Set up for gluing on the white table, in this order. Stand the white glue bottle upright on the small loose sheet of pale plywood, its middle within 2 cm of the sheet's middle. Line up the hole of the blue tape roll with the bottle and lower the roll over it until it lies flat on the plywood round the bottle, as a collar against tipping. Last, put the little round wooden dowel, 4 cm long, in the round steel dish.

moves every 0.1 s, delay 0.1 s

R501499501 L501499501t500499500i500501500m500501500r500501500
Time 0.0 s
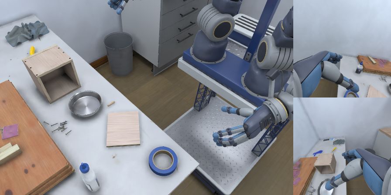C549 R471599441430559460461516591081t513490603i518589604m503590605r489590602e584533459 L549623333419548534541504591081t513510603i518411604m503411605r489410602e610535381

L495501500499501499500t500496501i500505501m500505500r500505500
L485505498498502498500i500507501
L473509495497503496500t500492501i500507501m500505500r500505500
L463513493496505494500m500505500r500505500
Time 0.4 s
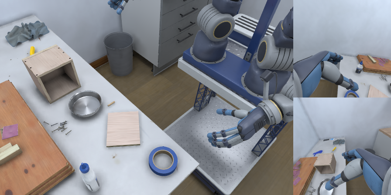C549 R471599441430559460461515591081t513490603i518589604m503590605r489590602e584533459 L544625332421551535543505590078t513507604i518417605m503415605r489415602e609536379

L457516491496506493500t500498500i499500500m500501500r500505500
L454517491496506493500t500491501i500505500m500503500
L453516491495506493500t500499500i500499500m500501500
L453516491494506493500t500490501i500505501m500504500
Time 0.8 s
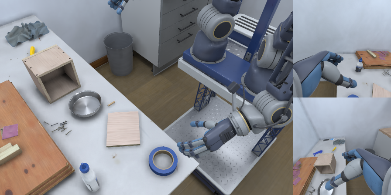C549 R471599441430559460461515591081t513490603i518589604m503590605r489590602e584533459 L522633327432562539553505585065t513498605i517422606m503419605r490420602e599542367

L454516491495506492500t500502500i500499500m500501500
L453516491495506492500t500503499m500501500
L453516491495506493500
L453517491495506493500
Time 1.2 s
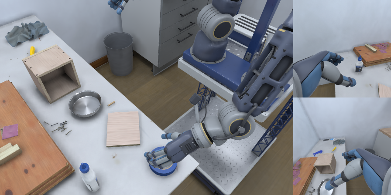C549 R471599441430559460461515591081t513490603i518589604m503590605r489590602e584533459 L504640324442571540560505579066t513499605i517421606m503420605r490420602e590547360

L453516491495506493500
L453516491495505493500
L454516492494505493500
L455516491495506493500e463529496
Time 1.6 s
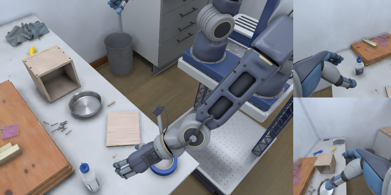C549 R471599441430559460461515591081t513490603i518589604m503590605r489590602e585533459 L481649320455581538569503573067t513501604i517421606m503420605r490420602e575562350

L455516490495506493500
L454518492495506493500
L458522496495505494500
L465527500496504495500
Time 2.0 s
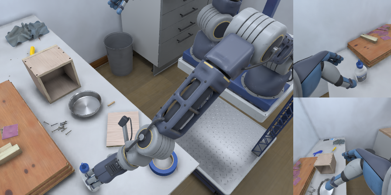C549 R471599441430559460461515591081t513490603i518589604m503590605r489590602e585533459 L464657316466587537575501566068t513501604i517421606m503420605r490420602e558572355

L475531503498502497500
L484534507
L490531508
L494525507
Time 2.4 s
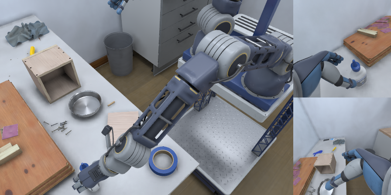C549 R471599441430559460461515591081t513490603i518589604m503590605r489590602e585533459 L454671318471589535577499564068t513501604i517421606m503420605r490420602e546587358

L497516505e498511495
L499507502e501505497
Le501502498
hold
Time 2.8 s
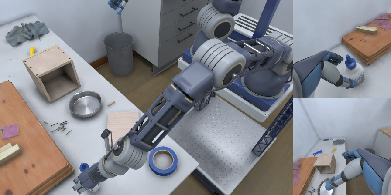C549 R471599441430559460461516591081t513490603i518589604m503590605r489590602e585533459 L452678320471589535577500564068t513501604i517421606m503420605r490420602e544593356

L501498501
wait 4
L501498501
hold
L502498501
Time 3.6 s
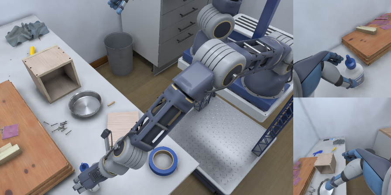C549 R471599441430559460461515591081t513490603i518589604m503590605r489590602e585533459 L453677320471589535577500564068t513501604i517421606m503420605r490420602e544592356

hold
hold
L499505503500501500500t500494500i500503499m500505500r500505500
L497511506
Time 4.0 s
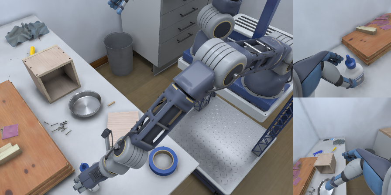C549 R471599441430559460461515591081t513490603i518589604m503590605r489590602e585533459 L453677320471589535577500564068t513501604i517421606m503420605r490420602e545592356

L496515508500501500500i500504500m500505500r500505500
L496515508499501500500t500496500m500501500r500503500
L496513507499501500500t500490500i500506501m500503500
L497511506500501500500t500499500i500502500m500501500
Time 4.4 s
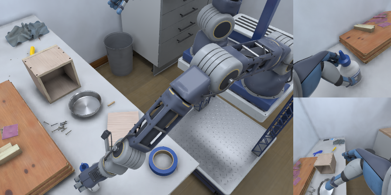C549 R471599441430559460461515591081t513490603i518589604m503590605r489590602e585533459 L451683323472589535578500563057t513495604i517425605m503425605r490425602e543596355

L499506504t500502500m500501500
hold
hold
Lt500494500i500506500m500506500r500506500
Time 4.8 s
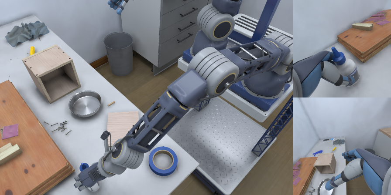C549 R471599441430559460461515591081t513490603i518589604m503590605r489590602e585533459 L450686324472589536578500562054t513494604i517427605m504427605r490426602e542599356

Lt500488500i500512500m500512500r500512500
Li500512500m500512500r500512500
Lt500497500i500501500m500500499r500504500
Lt501487498i500504499m500499499
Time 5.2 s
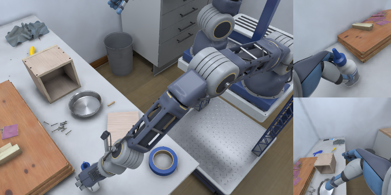C549 R471599441430559460461515591081t513490603i518589604m503590605r489590602e585533459 L450686324472589536578500562038t513487605i517436606m504436606r490437602e542599356

Lt502474493i500511497m500503498
Lt503469490i500518496m500508498
L501492501t502472491m500509498
L501484501t503469489i499524494m500514497r500506500
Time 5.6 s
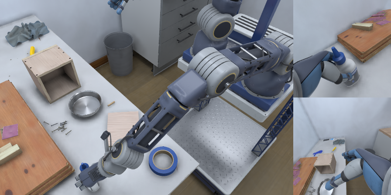C549 R471599441430559460461515591081t513490603i518589604m503590605r489590602e585533459 L450686324472589536578500562035t513482604i518434605m503434605r490435602e542598356

L500476500r500507500
L501473500r500506499
L501476500t503470489i500521495m501511497r500505499
L501483501t502473491i500517496m501509498
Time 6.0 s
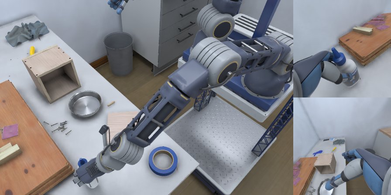C549 R471599441430559460461515591081t513490603i518589604m503590605r489590602e585533459 L450677324472589536578500562035t513483605i517435605m503436605r489439602e542593358

L501490500t501476493i500515497
Lt500478493m500508498r501503499
Lt500479494m500507498
Lt500480495i500514498
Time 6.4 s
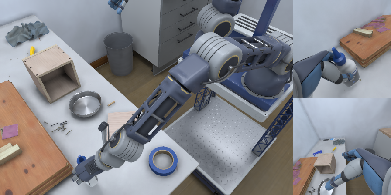C549 R471599441430559460461515591081t513490603i518589604m503590605r489590602e585533459 L450674324472589536578500562035t513484604i517436605m503436605r489439602e543590360

Li500513498r500502500
hold
L501498502
L505498511500502500500m500506499e506493495
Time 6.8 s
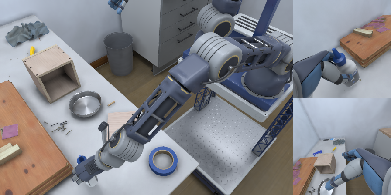C549 R471599441430559460461515591081t513490603i518589604m503590605r489590602e585533459 L450674324472589536578500562036t512484604i517436606m503436605r489438602e543590360

L509498523500504500500t501478494i500513497r500503499e512486493
L514497534500505501500t502477494m501507499e516480492
L518498544500506500500i500514497e521479488
L519498548500506500500t502476494e526486478
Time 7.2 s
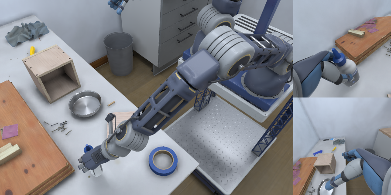C549 R471599441430559460461516591081t513490603i518589604m503590605r489590602e585533459 L456674338474589537582500557036t512484604i518436605m504436605r489439602e550582356

L519500548500506500500m500507498
L520499549500507500500e530507465
L520496551501508500500e523509474
L518495553501508500500e515509482
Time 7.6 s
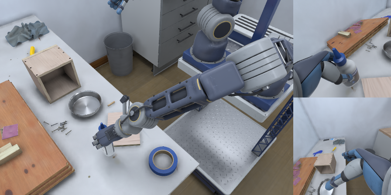C549 R471599441430559460461516591081t513490603i518589604m503590605r489590602e585533459 L463674356478589539587500549035t512484604i518436605m503436605r489439602e560583344

L519498551500507500500t502477494i499513497e509508488
L519499549500507500500e504507493
L518502545501507500500e500509496
L512510531e497515495
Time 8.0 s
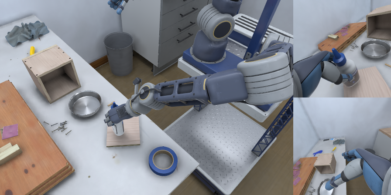C549 R471599441430559460461516591081t513490603i518589604m503590605r489590602e585533459 L471674378482589541592500540036t513484604i517436605m503436605r489439602e565587338

L506519514e495523493
L502520504e496523493
L501515501t501480495i500512498m500506499r501502500e497517496
L501508501t500491499i500505500m500502500r500501500
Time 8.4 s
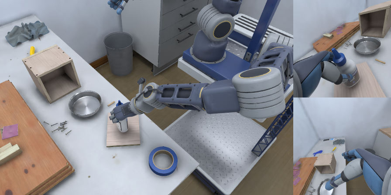C549 R471599441430559460461515591081t513490603i518589604m503590605r489590602e585533459 L474682384483589542593500538036t513484604i517436605m503436605r489439602e563597335

Lt500501500i500499500m500499500r500499500
Lt500503500i500497500m500497500r500497500
Lt500504500i500495500m500495500r500495500
Lt500513500i500488500m500488500r500487500
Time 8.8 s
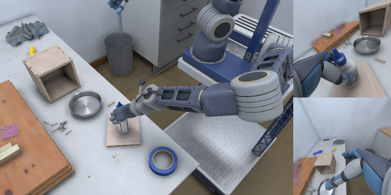C549 R471599441430559460461515591081t513490603i518589604m503590605r489590602e585533459 L474683384483589542593500538042t513487605i517433606m503433605r489436602e563598334

Lt500511500i500491500m500491500r500488500
Lt500507500
hold
hold
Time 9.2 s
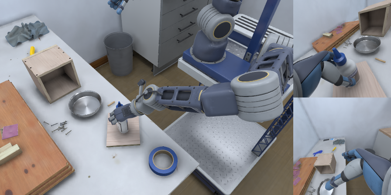C549 R471599441430559460461515591081t513490603i518589604m503590605r489590602e585533459 L474683384483589542593500538060t512497605i517424606m503424605r489425602e563598334

L502489495t500503500i500498500m500497500r500497500
L504477490
L506469488r500497500
L507464487
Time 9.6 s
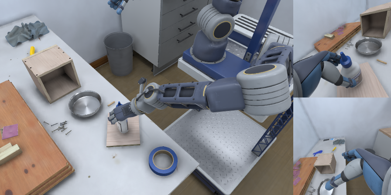C549 R471599441430559460461515591081t513490603i518589604m503590605r489590602e585533459 L475675380483589542592500538066t512500605i517422606m503422605r489422602e567589335

L508458486e515450519
L509455486499500500500t500495500i500504500m500506500r500506500e515446526
L515467487496497500500t500489500i500510500m500512500r500512500e519461517
L522484487493493500500t500489500i500510500m500512500r500512500e521482502
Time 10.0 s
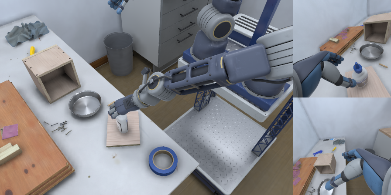C549 R471599441430559460461516591081t513490603i518589604m503590605r489590602e585533459 L478659374482590541592501539061t513498605i517424606m503424606r489424602e572573342

L528504489491489499500t500490500i500510500m500507500r500510500e518501489
L531517491489487499500t500497500i500504500m500505500r500505500e511512485
L532524492488486499500t500497500i500504500r500503500
L532525493487486499500t500497500
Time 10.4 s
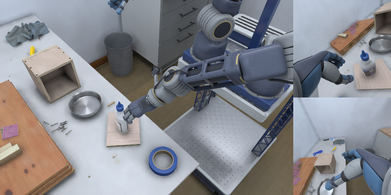C549 R471599441430559460461515591081t513490603i518589604m503590605r489590602e585533459 L490663369478595524585506553041t513488605i517435606m503435606r489436602e580571339

L532525493487487500500t500501500
L532525492487487500500t500494499i500505499m500503499
L532526492488486499500t500498500i500501500m500501500
L533526492488486499500
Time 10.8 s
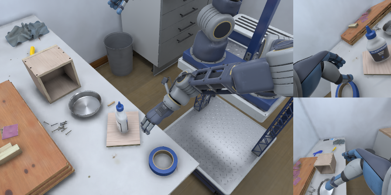C549 R471599441430559460461515591081t513490603i518589604m503590605r489590602e585533459 L505676364476597498570519569033t513484604i517439605m503438605r489436602e575580335

L533526492487486499500m500499500
L531527492487486499500
L525528492489488499500
L519530493491491499500
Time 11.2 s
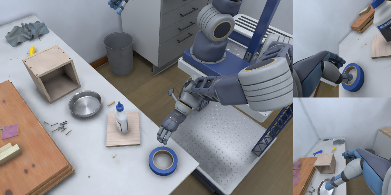C549 R471599441430559460461515591081t513490603i518589604m503590605r489590602e585533459 L517686360479595479558530576035t512485605i517437606m503437605r489436602e566590335

L511527495495495499500
L504522496498498500500
L501512498
L500504500
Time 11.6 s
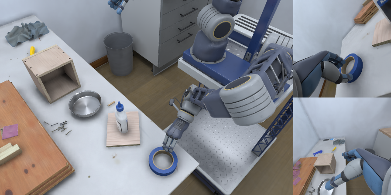C549 R471599441430559460461515591081t513490603i518589604m503590605r489590602e585533459 L521697357481594471553534578035t512485605i517437606m503437605r489436602e560603336

hold
hold
hold
L500507501
L499515502
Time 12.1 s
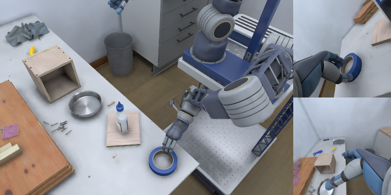C549 R471599441430559460461515591081t513490603i518589604m503590605r489590602e585533459 L521698357481594471553534578035t512485605i517437606m503437605r489436602e559604336

L499518502
L500516502
L501509501
hold
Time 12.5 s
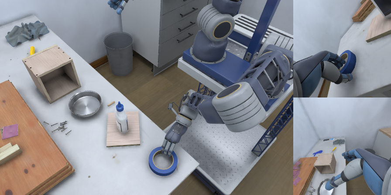C549 R471599441430559460461515591081t513490603i518589604m503590605r489590602e585533459 L520705358481594471553534578035t512485605i517437606m503437605r489436602e557611336

hold
Lt500494500i500507500m500506500r500506500
Lt500489500m500511500r500512500
Lt500494500i500504500r500508500
Lt500495500i500499500m500505500r500506500
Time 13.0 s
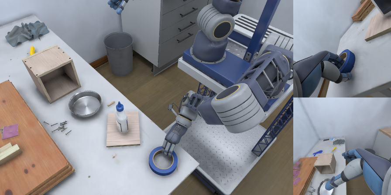C549 R471599441430559460461515591081t513490603i518589604m503590605r489590602e585533459 L520705358481594472553534578025t513479605i517442606m503442605r489441603e557612336

Lt500498499i500504499m501500500r500502499
Lt501492498i500508498m500501499r500502499
L500498501t501492497r500502499
L500491501t501491498i500506499
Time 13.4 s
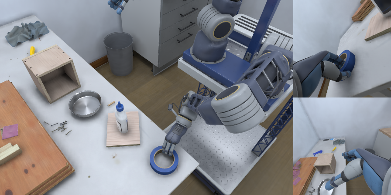C549 R471599441430559460461515591081t513490603i518589604m503590605r489590602e585533459 L520706358481594472553534578016t513475604i517446605m503447605r489446602e557612336

L501481500t500490497i500507498
L501474500t500489497i500508498m500502500r501502499
L501471500t500488496i500509497r501503499
L500474501t501486495i500510497m500502499
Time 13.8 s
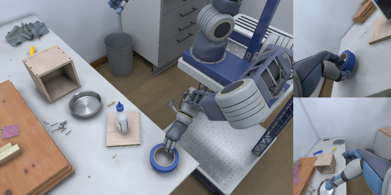C549 R471599441430559460461515591081t513490603i518589604m503590605r489590602e585533459 L520699358481594472553534578014t513474604i517446605m503448604r489446602e558605336

L500480501t501484495
L501489500i499510497m501502499
L501495500t501484495i499511497m501503499
hold
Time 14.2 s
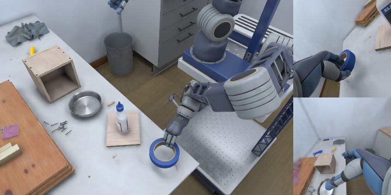C549 R471599441430559460461515591081t513490603i518589604m503590605r489590602e585533459 L520691358481594472553534578013t513473604i518446605m503449604r490446602e561598336

hold
hold
hold
L496490505500503500500
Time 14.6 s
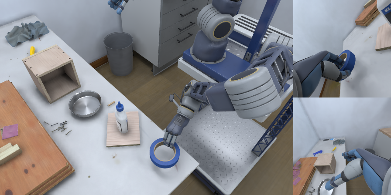C549 R471599441430559460461515591081t513490603i518589604m503590605r489590602e585533459 L520691358481594472553534578013t513473604i517446605m504449604r490446602e561597336

L492479510500507500500
L487468515500511500500
L483460518500513500500
L481456519500515501500
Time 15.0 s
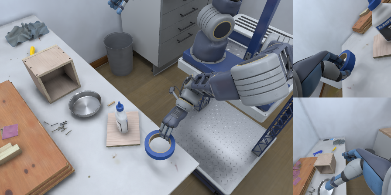C549 R471599441430559460461515591081t513490603i518589604m503590605r489590602e585533459 L515678364477594475564534569013t513473604i517446605m504449604r490446602e564584340

L481455520500516501500
L479456522500516500500
L477459524500516500500
L473467528500514501500
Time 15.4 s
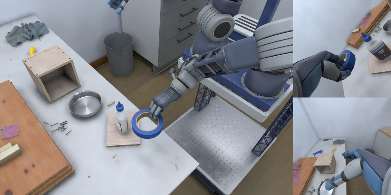C549 R471599441430559460461515591081t513490603i518589604m503590605r489590602e585533459 L505660373472594481578534552013t513473604i517446605m504449604r490446602e573567347

L469477532500512501500
L466488534500511500500
L467495532500509500500
L474498526500506501500
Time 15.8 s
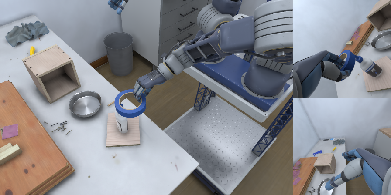C549 R471599441430559460461515591081t513490603i518589604m503590605r489590602e585533459 L492654386469594486585534540013t513473604i517446605m504449604r490446602e569565352

L483499518500504501500
L492499510
L498499504500501500500
hold
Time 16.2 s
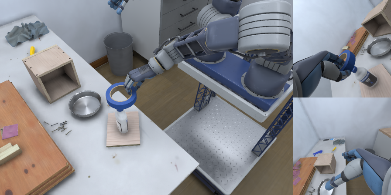C549 R471599441430559460461515591081t513490603i518589604m503590605r489590602e585533459 L486654392468594487587534536013t513473604i517446605m504449604r490446602e563568355

hold
L500510500
L500522500
L500529500
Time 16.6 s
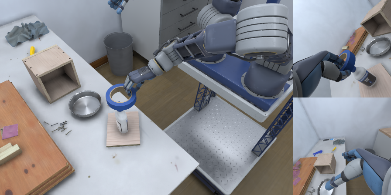C549 R471599441430559460461516591081t513490603i518589604m503590605r489590602e585533459 L486657392468594488587534535013t513473604i517446605m504449604r490446602e561569355

L500531500
L500532499
L500532500
L501531501
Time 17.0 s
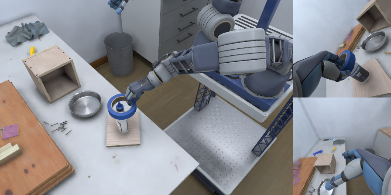C549 R471599441430559460461515591081t513490603i518589604m503590605r489590602e585533459 L485673392468594488587534535013t513473604i517446605m504449604r490446602e552584352

L501531501
L501531500
L501531500
L501531501
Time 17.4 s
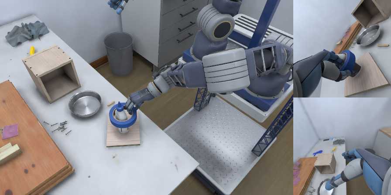C549 R471599441430559460461516591081t513490603i518589604m503590605r489590602e585533459 L485685392468594488587534535013t513473604i517446605m504449604r490446602e548593351

L501530501
L501527500
L501522500
L501516501
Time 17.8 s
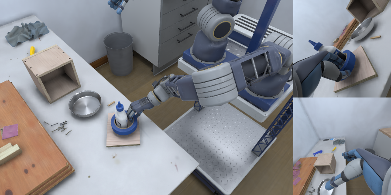C549 R471599441430559460461516591081t513490603i518589604m503590605r489590602e585533459 L485698392468594488587534535013t513473604i517446605m504449604r490446602e544605351

L501512500t500488496i500509497m500502499r500502499
L500506500t500496499i500503499m500501500r500501500
Lt500501500i500499500m500499500r500499500
Lt500503500i500497500m500496500r500497500
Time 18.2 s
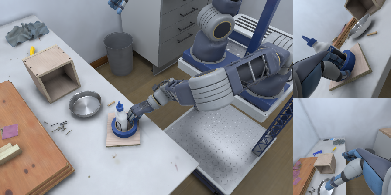C549 R471599441430559460461516591081t513490603i518589604m503590605r489590602e585533459 L485703392468594488587534535015t513475604i517446606m504449604r490446602e543610351

Li500497500r500497500
hold
hold
hold
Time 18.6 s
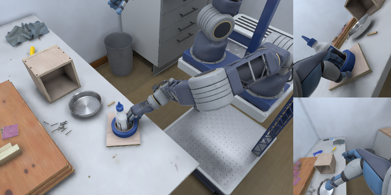C549 R471599441430559460461515591081t513490603i518589604m503590605r489590602e585533459 L485703392468594488587534535020t513477604i517443606m504446604r490443602e543610351

hold
Ri499500500m500494500r500499500
Ri497500500m500472495r500483501
Ri496500500m501453477r501456489
Ri496500500m502456463r502447464
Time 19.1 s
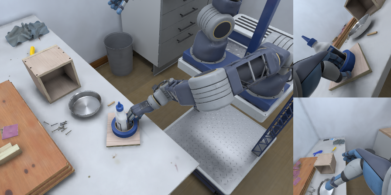C549 R471599441430559460461516591073t513490603i515589604m503561599r490570602e585533459 L485703392468594488587534535020t513477604i517443606m504446604r490443602e543610351

Rm502475466r502464455
Rr501487466
Rm500498493
Rm500500495r500500495
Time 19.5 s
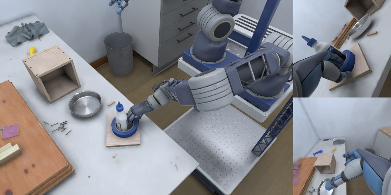C549 R471599441430559460461516591060t513489603i513588604m505537566r491534559e585533459 L485703392468594488587534535020t513477604i517443606m504446604r490443602e543610351

R501500500t500505501i500495501 L501498501
R499502499502497500500t500510499i500489495 L501492501
R497504498505494501500t500512495i500488491 L501485500
R496507496507491501500t500513488i500491488 L501480500t500501500m500499501
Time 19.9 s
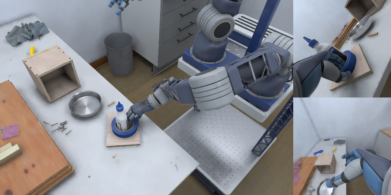C549 R470600441431560459457512589044t513499603i513575602m505537562r491534556e583533459 L485700392468594488587534535020t513477604i517443606m504445604r490443602e543608351

R494510494509488501500t500511488i500491489 L502477501m500498501
R493512494511486501500t501511491i501490494 L506472503
R493512494512485501500t501511496i501489497 L511469505
R493512493511485501500t501510499i501489500 L523469508
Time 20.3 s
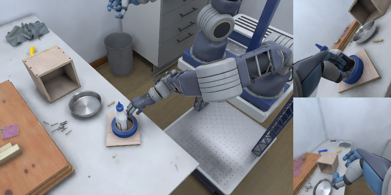C549 R467606438439566456440498580024t514513591i514564591m505537562r491534556e578532457 L488688393468594488587534535022t513478604i517443606m504444605r490443602e547598350

R493512493511485501500t500506500i500495500 L534470509500499500500t500507500i500494500m500493500r500494500e511471501
R493512493511485501500t500504500i500496500 L536474494500496500500t500519500i500483500m500482500r500486500e516473496
R493511493512486501500t499499499i500498499 L532480474500492500500i500483500m500482500r500486501
R493511492512486501500t500503498i501491497m500500498r500500498 L524487460500489500500r500487500
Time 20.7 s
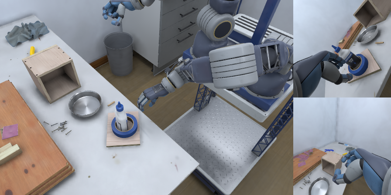C549 R464611435448572455426487565015t514520591i514558592m505537562r491534556e572532457 L500678391468594486585534539043t513488604i517432606m504432605r490434602e551589350

R492512492511485501500t500502500i500499500m500500501r500500499 L518492453499488500500
R492512492511485501500t501503501m500500501 L516494449499488501500
R493511493512485501500t501505499i501497499m501500500 L515495449499488501500
R493511493512485501500t501501500i500502501m500500501r500500501 L515494449499488500500
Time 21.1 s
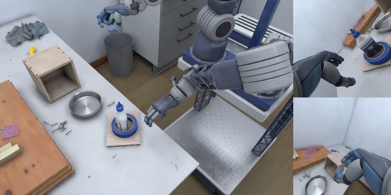C549 R461617431456580458414476544012t514522591i515555591m505537562r491534555e563532454 L508675370470593480577536553059t513496604i517425606m504424605r490424602e564582341

R492512493511485501500m500500501 L515494449499488500500
R492512492511485501500m500500501 L515494449499488501500
R493512492511485501500 L515494450499488501500
R493511493511485501500 L514494452499489501500
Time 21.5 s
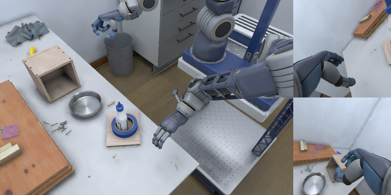C549 R457622428465586463407470519011t515523590i515556592m505536563r491534555e555533452 L514673348474593474566537566059t513497604i517425606m504424605r490424602e578578335

R494512493511486501500 L513494455499489500500
R494512493512486502500 L511495465500492500500
R495513493512485501500 L508497477500495500500
R495513494511485501500 L504498489499497500500
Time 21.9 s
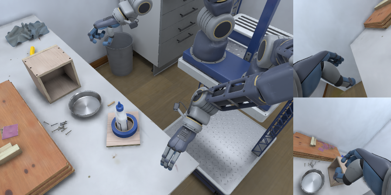C549 R454628425470591472406467492011t515523590i515557592m506536563r491534555e547535450 L519671330477593471556537574059t513497604i517425606m504424605r490424602e588575332

R495513495511486501500 L501498497
R496512495511486501500 L500499500
R497513495511485501500
R498513496511485501500 L501499501
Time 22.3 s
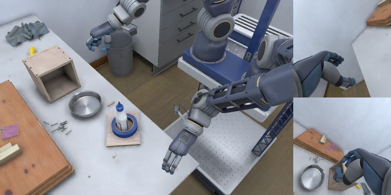C549 R452635422475595483412470463011t515523590i515557592m506536563r491534555e538537448 L519671328478593469555538575059t513497604i517425606m504424605r490424602e589575332

R498514496511485501500
R499515497508484502500 L501499501
R500516498505483503500
R500516498504482503500
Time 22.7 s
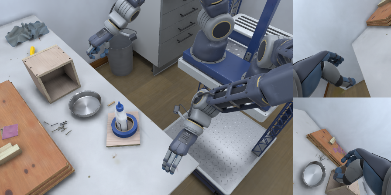C549 R451642421475596490424474440011t515523590i515557592m506536563r491534555e531540448 L519671328478593469555538575059t513497604i517425606m504424605r490424602e589575332

R500516498504482503500
R502517499503482502500
R502517500503482502500
R503517501503482503500
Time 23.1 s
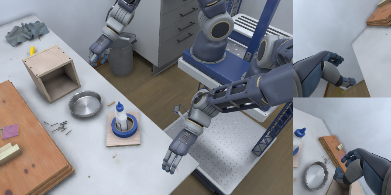C549 R451649420475596488442475422011t515523590i515557592m506536563r491534555e524544449 L519671328478593469555538575059t513497604i517425606m504424605r490424602e589575332

R504517501503482503500
R504517502503483503500
R504518502504482503500
R505518502504482503500
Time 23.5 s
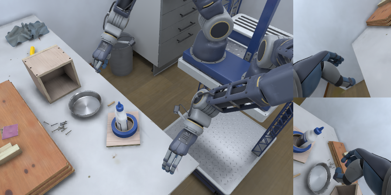C549 R453657420474596486466478409011t515523590i515557592m506536563r491534555e516549451 L519671328478593469555538575059t513497604i517425606m504424605r490424602e589575332

R506518502503482503500
R505518502503482503500
R505518502503482503500
R505518502504482502500
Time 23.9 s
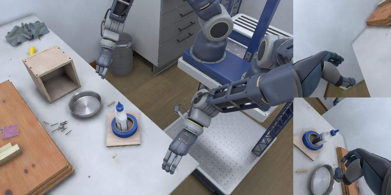C549 R455665421474595484494482402011t515523590i515557592m506537563r491534555e509555451 L519671328478593469555538575059t513497604i517425606m504424605r490424602e589575332

R505518503504482502500
R506518502503482503500
R506518503503482503500
R505517502504482503500
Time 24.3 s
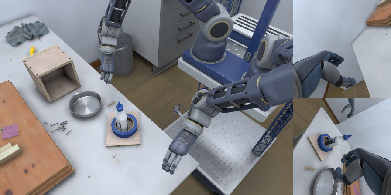C549 R457674421475595482521487403011t515523590i515557592m506536563r491534555e502561451 L519671328478593469555538575059t513497604i517425606m504424605r490424602e589575332

R505517502504483503500
R505518502503482503500
R504518502503482503500
R504518501504482503500
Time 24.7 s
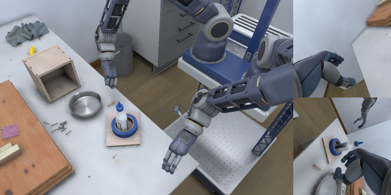C549 R458682422475595480547494412011t515523590i515557592m506536563r491534555e497568449 L519671328478593469555538575059t513497604i517425606m504424605r490424602e589575332

R503518500504483503500
R501523499503487502500
R499528498501492501500
R497527497
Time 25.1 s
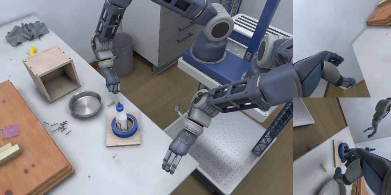C549 R459692422477595479566500425011t515523590i515557592m506536563r491534555e493575445 L519671328478593469555538575059t513497604i517425606m504424605r490424602e589575332

R497521496
R498512497
hold
hold
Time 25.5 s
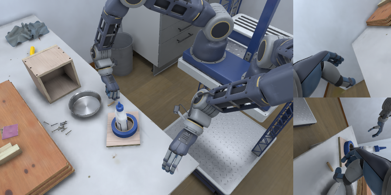C549 R458700420477595479567499425011t515523590i515557592m506537563r491534555e488583444 L519671328478593469555538575059t513497604i517425606m504424605r490424602e589575332

R501499501
hold
hold
R501499500
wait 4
R501498501
hold
hold
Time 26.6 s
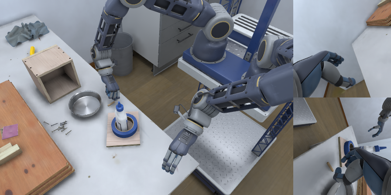C549 R458699420477595479567500425011t515523590i515557592m506536563r491534555e488583444 L519671328478593469555538575059t513497604i517425606m504424605r490424602e589575332

hold
R499509498
R497518495
R497520495
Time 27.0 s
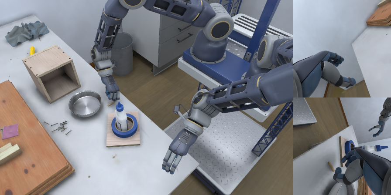C549 R457703419477595479567499425011t515523590i515557592m506537563r491534555e487587444 L519671328478593469555538575059t513497604i517425606m504424605r490424602e589575332

R498517496
R499514498
R500511500
R500506501
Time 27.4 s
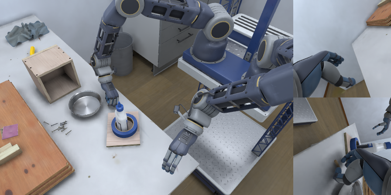C549 R456710418477595479567499425011t515523590i515557592m506536563r491534555e485592443 L519671328478593469555538575059t513497604i517425606m504424605r490424602e589575332

hold
hold
Rt500505500i500495500
hold
hold
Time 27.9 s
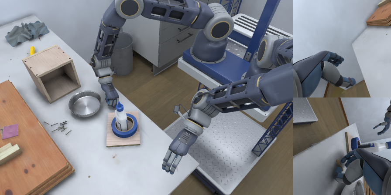C549 R456711418477595479567499425008t515525590i515555591m506536563r491534555e484593443 L519671328478593469555538575059t513497604i517425606m504424605r490424602e589575332

R501500501i501495500
hold
Rt500496500i501496500
Ri500496501
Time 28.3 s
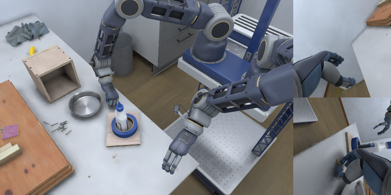C549 R456711418477595479566499425003t515528590i516549591m506536563r491534555e484593443 L519671328478593469555538575059t513497604i517425606m504424605r490424602e589575332

Ri500496501
Ri500496500
Ri501496500
Rt500503499i500499499m500500499r500500499
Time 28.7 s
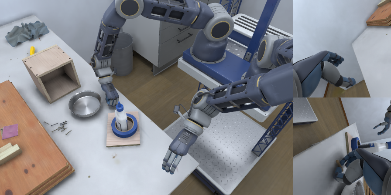C549 R456711418477595479566499425004t515524590i516545591m506536563r491534555e484593443 L519671328478593469555538575059t513497604i517425606m504424605r490424602e589575332

Rt500505499i500498499m500500497r500500497
R501498500t500505499i500498499
R501494500m500500497
R500490500m500500497r500500498
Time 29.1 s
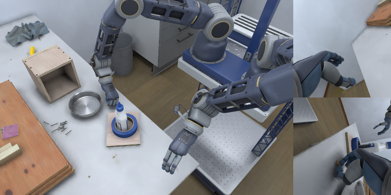C549 R456710418477595479566500425001t515527590i516544591m506537560r491534553e484593443 L519671328478593469555538575059t513497604i517425606m504424605r490424602e589575332

R500489500r500500498
R501486500m500500498r500501498
R501481500
R501477500
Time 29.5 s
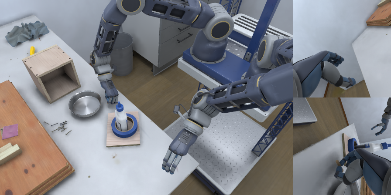C549 R456705418477595479566500425000t515527590i516544591m506537557r491534551e486590443 L519671328478593469555538575059t513497604i517425606m504424605r490424602e589575332

R501474500e509480501
R501476501e509482502
R500483501e506489500
R500491500e503494499
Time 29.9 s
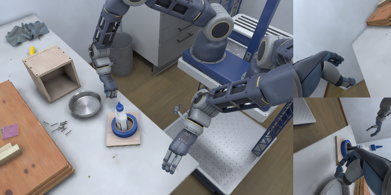C549 R456695418477595479566500425000t515527590i516544591m506537557r491535550e489581443 L519671328478593469555538575059t513497604i517425606m504424605r490424602e589575332

R501496500e501498500
hold
hold
hold
R495499500501504500500
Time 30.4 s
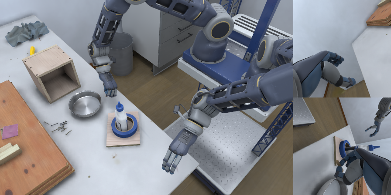C549 R456694418477595479566500425000t515527590i516544591m506537557r491535550e490580443 L519671328478593469555538575059t513497604i517425606m504424605r490424602e589575332

R488499498501508500500
R482499497500513500500
R477499496499517500500
R475499496500518500500
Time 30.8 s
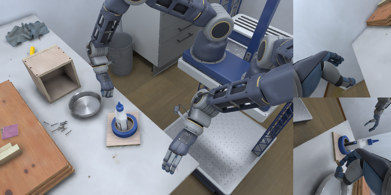C549 R451694417475595482558500418000t515527590i516544591m506537557r491535550e490581443 L519671328478593469555538575059t513497604i517425606m504424605r490424602e589575332

R474499496500519501500
R474498495500519501500
R474498495500519500500
R475500496500519500500
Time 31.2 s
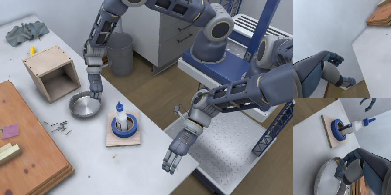C549 R440694416471595490532500405000t515527590i516544591m506537557r491535550e489582443 L519671328478593469555538575059t513497604i517425606m504424605r490424602e589575332

R476502497500518501500
R481508497500514501500
R487514497500509501500
R494521499500505500500
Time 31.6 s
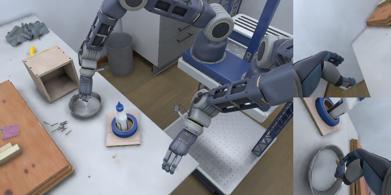C549 R429696414469595498507500400000t515527590i516544591m506537557r491535550e488586441 L519671328478593469555538575059t513497604i517425606m504424605r490424602e589575332

R498524500
R500520501
R501512501
R501505501
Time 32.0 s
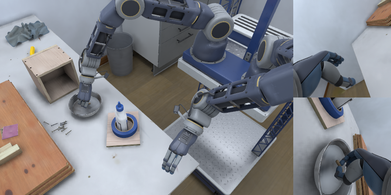C549 R427706414470595499503500400000t515527590i516544591m506537557r491535550e484594441 L519671328478593469555538575059t513497604i517425606m504424605r490424602e589575332

hold
R501499500
hold
Rt500501500
Ri500499500
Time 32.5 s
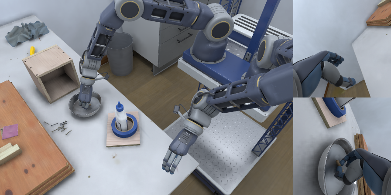C549 R428707414469595499503500400000t515527590i516544591m506537557r491535550e484595442 L519671328478593469555538575059t513497604i517425606m504424605r490424602e589575332

Rt500499500i500501500
Rt500497500i500503500
Rt500494501i499506500
Rt500493501i499511500m500500502r500499502
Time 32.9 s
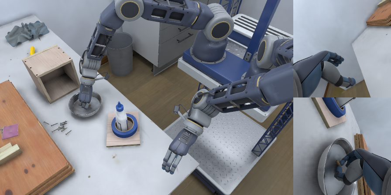C549 R428707414469595499503500400003t515525590i516546591m506537557r491535550e484595442 L519671328478593469555538575059t513497604i517425606m504424605r490424602e589575332

Rt500498500m500500504r500499504
Rt500501499i499506500
R501497500m499500503r500500503
R501489500
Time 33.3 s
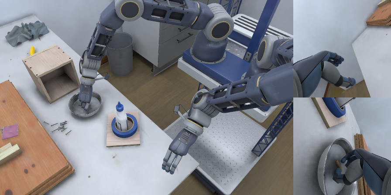C549 R428707414469595499503500400011t514522590i515555591m506537561r491534554e484594441 L519671328478593469555538575059t513497604i517425606m504424605r490424602e589575332

R501478501
R501466502m500500501
R503458503499500500500t499494500i499506500e513469504
R511458507495501499500t498486502i498515501
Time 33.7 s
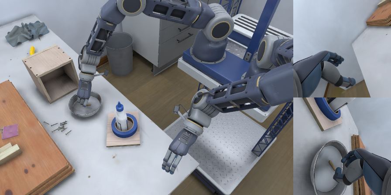C549 R428696414469595499503500400011t514523590i514556591m505536562r491534555e489584442 L519671328478593469555538575059t513497604i517425606m504424605r490424602e589575332

R519462514490502497500
R525468519487502496500t499491501
R528473520487502497500
R523480516489502497500
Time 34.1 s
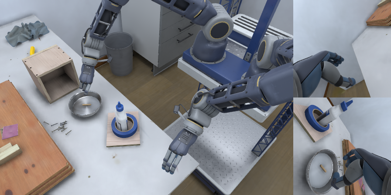C549 R435682419472595488500488401031t513510592i513570592m505536562r491534555e493574449 L519671328478593469555538575059t513497604i517425606m504424605r490424602e589575332

R516486511492501498500
R509493506496500499500
hold
hold
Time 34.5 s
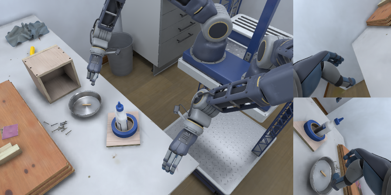C549 R442676423474594477498476403033t513508592i512571592m505536562r491534555e496570456 L519671328478593469555538575059t513497604i517425606m504424605r490424602e589575332

hold
hold
hold
hold
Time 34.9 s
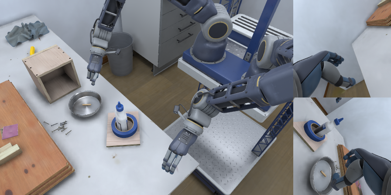C549 R442676423474594477498476403033t513508592i512571592m505536562r491534555e496570456 L519671328478593469555538575059t513497604i517425606m504424605r490424602e589575332

hold
hold
hold
hold
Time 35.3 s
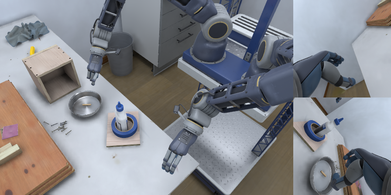C549 R442676423474594477498476403033t513508592i512571592m505536562r491534555e496570456 L519671328478593469555538575059t513497604i517425606m504424605r490424602e589575332

done
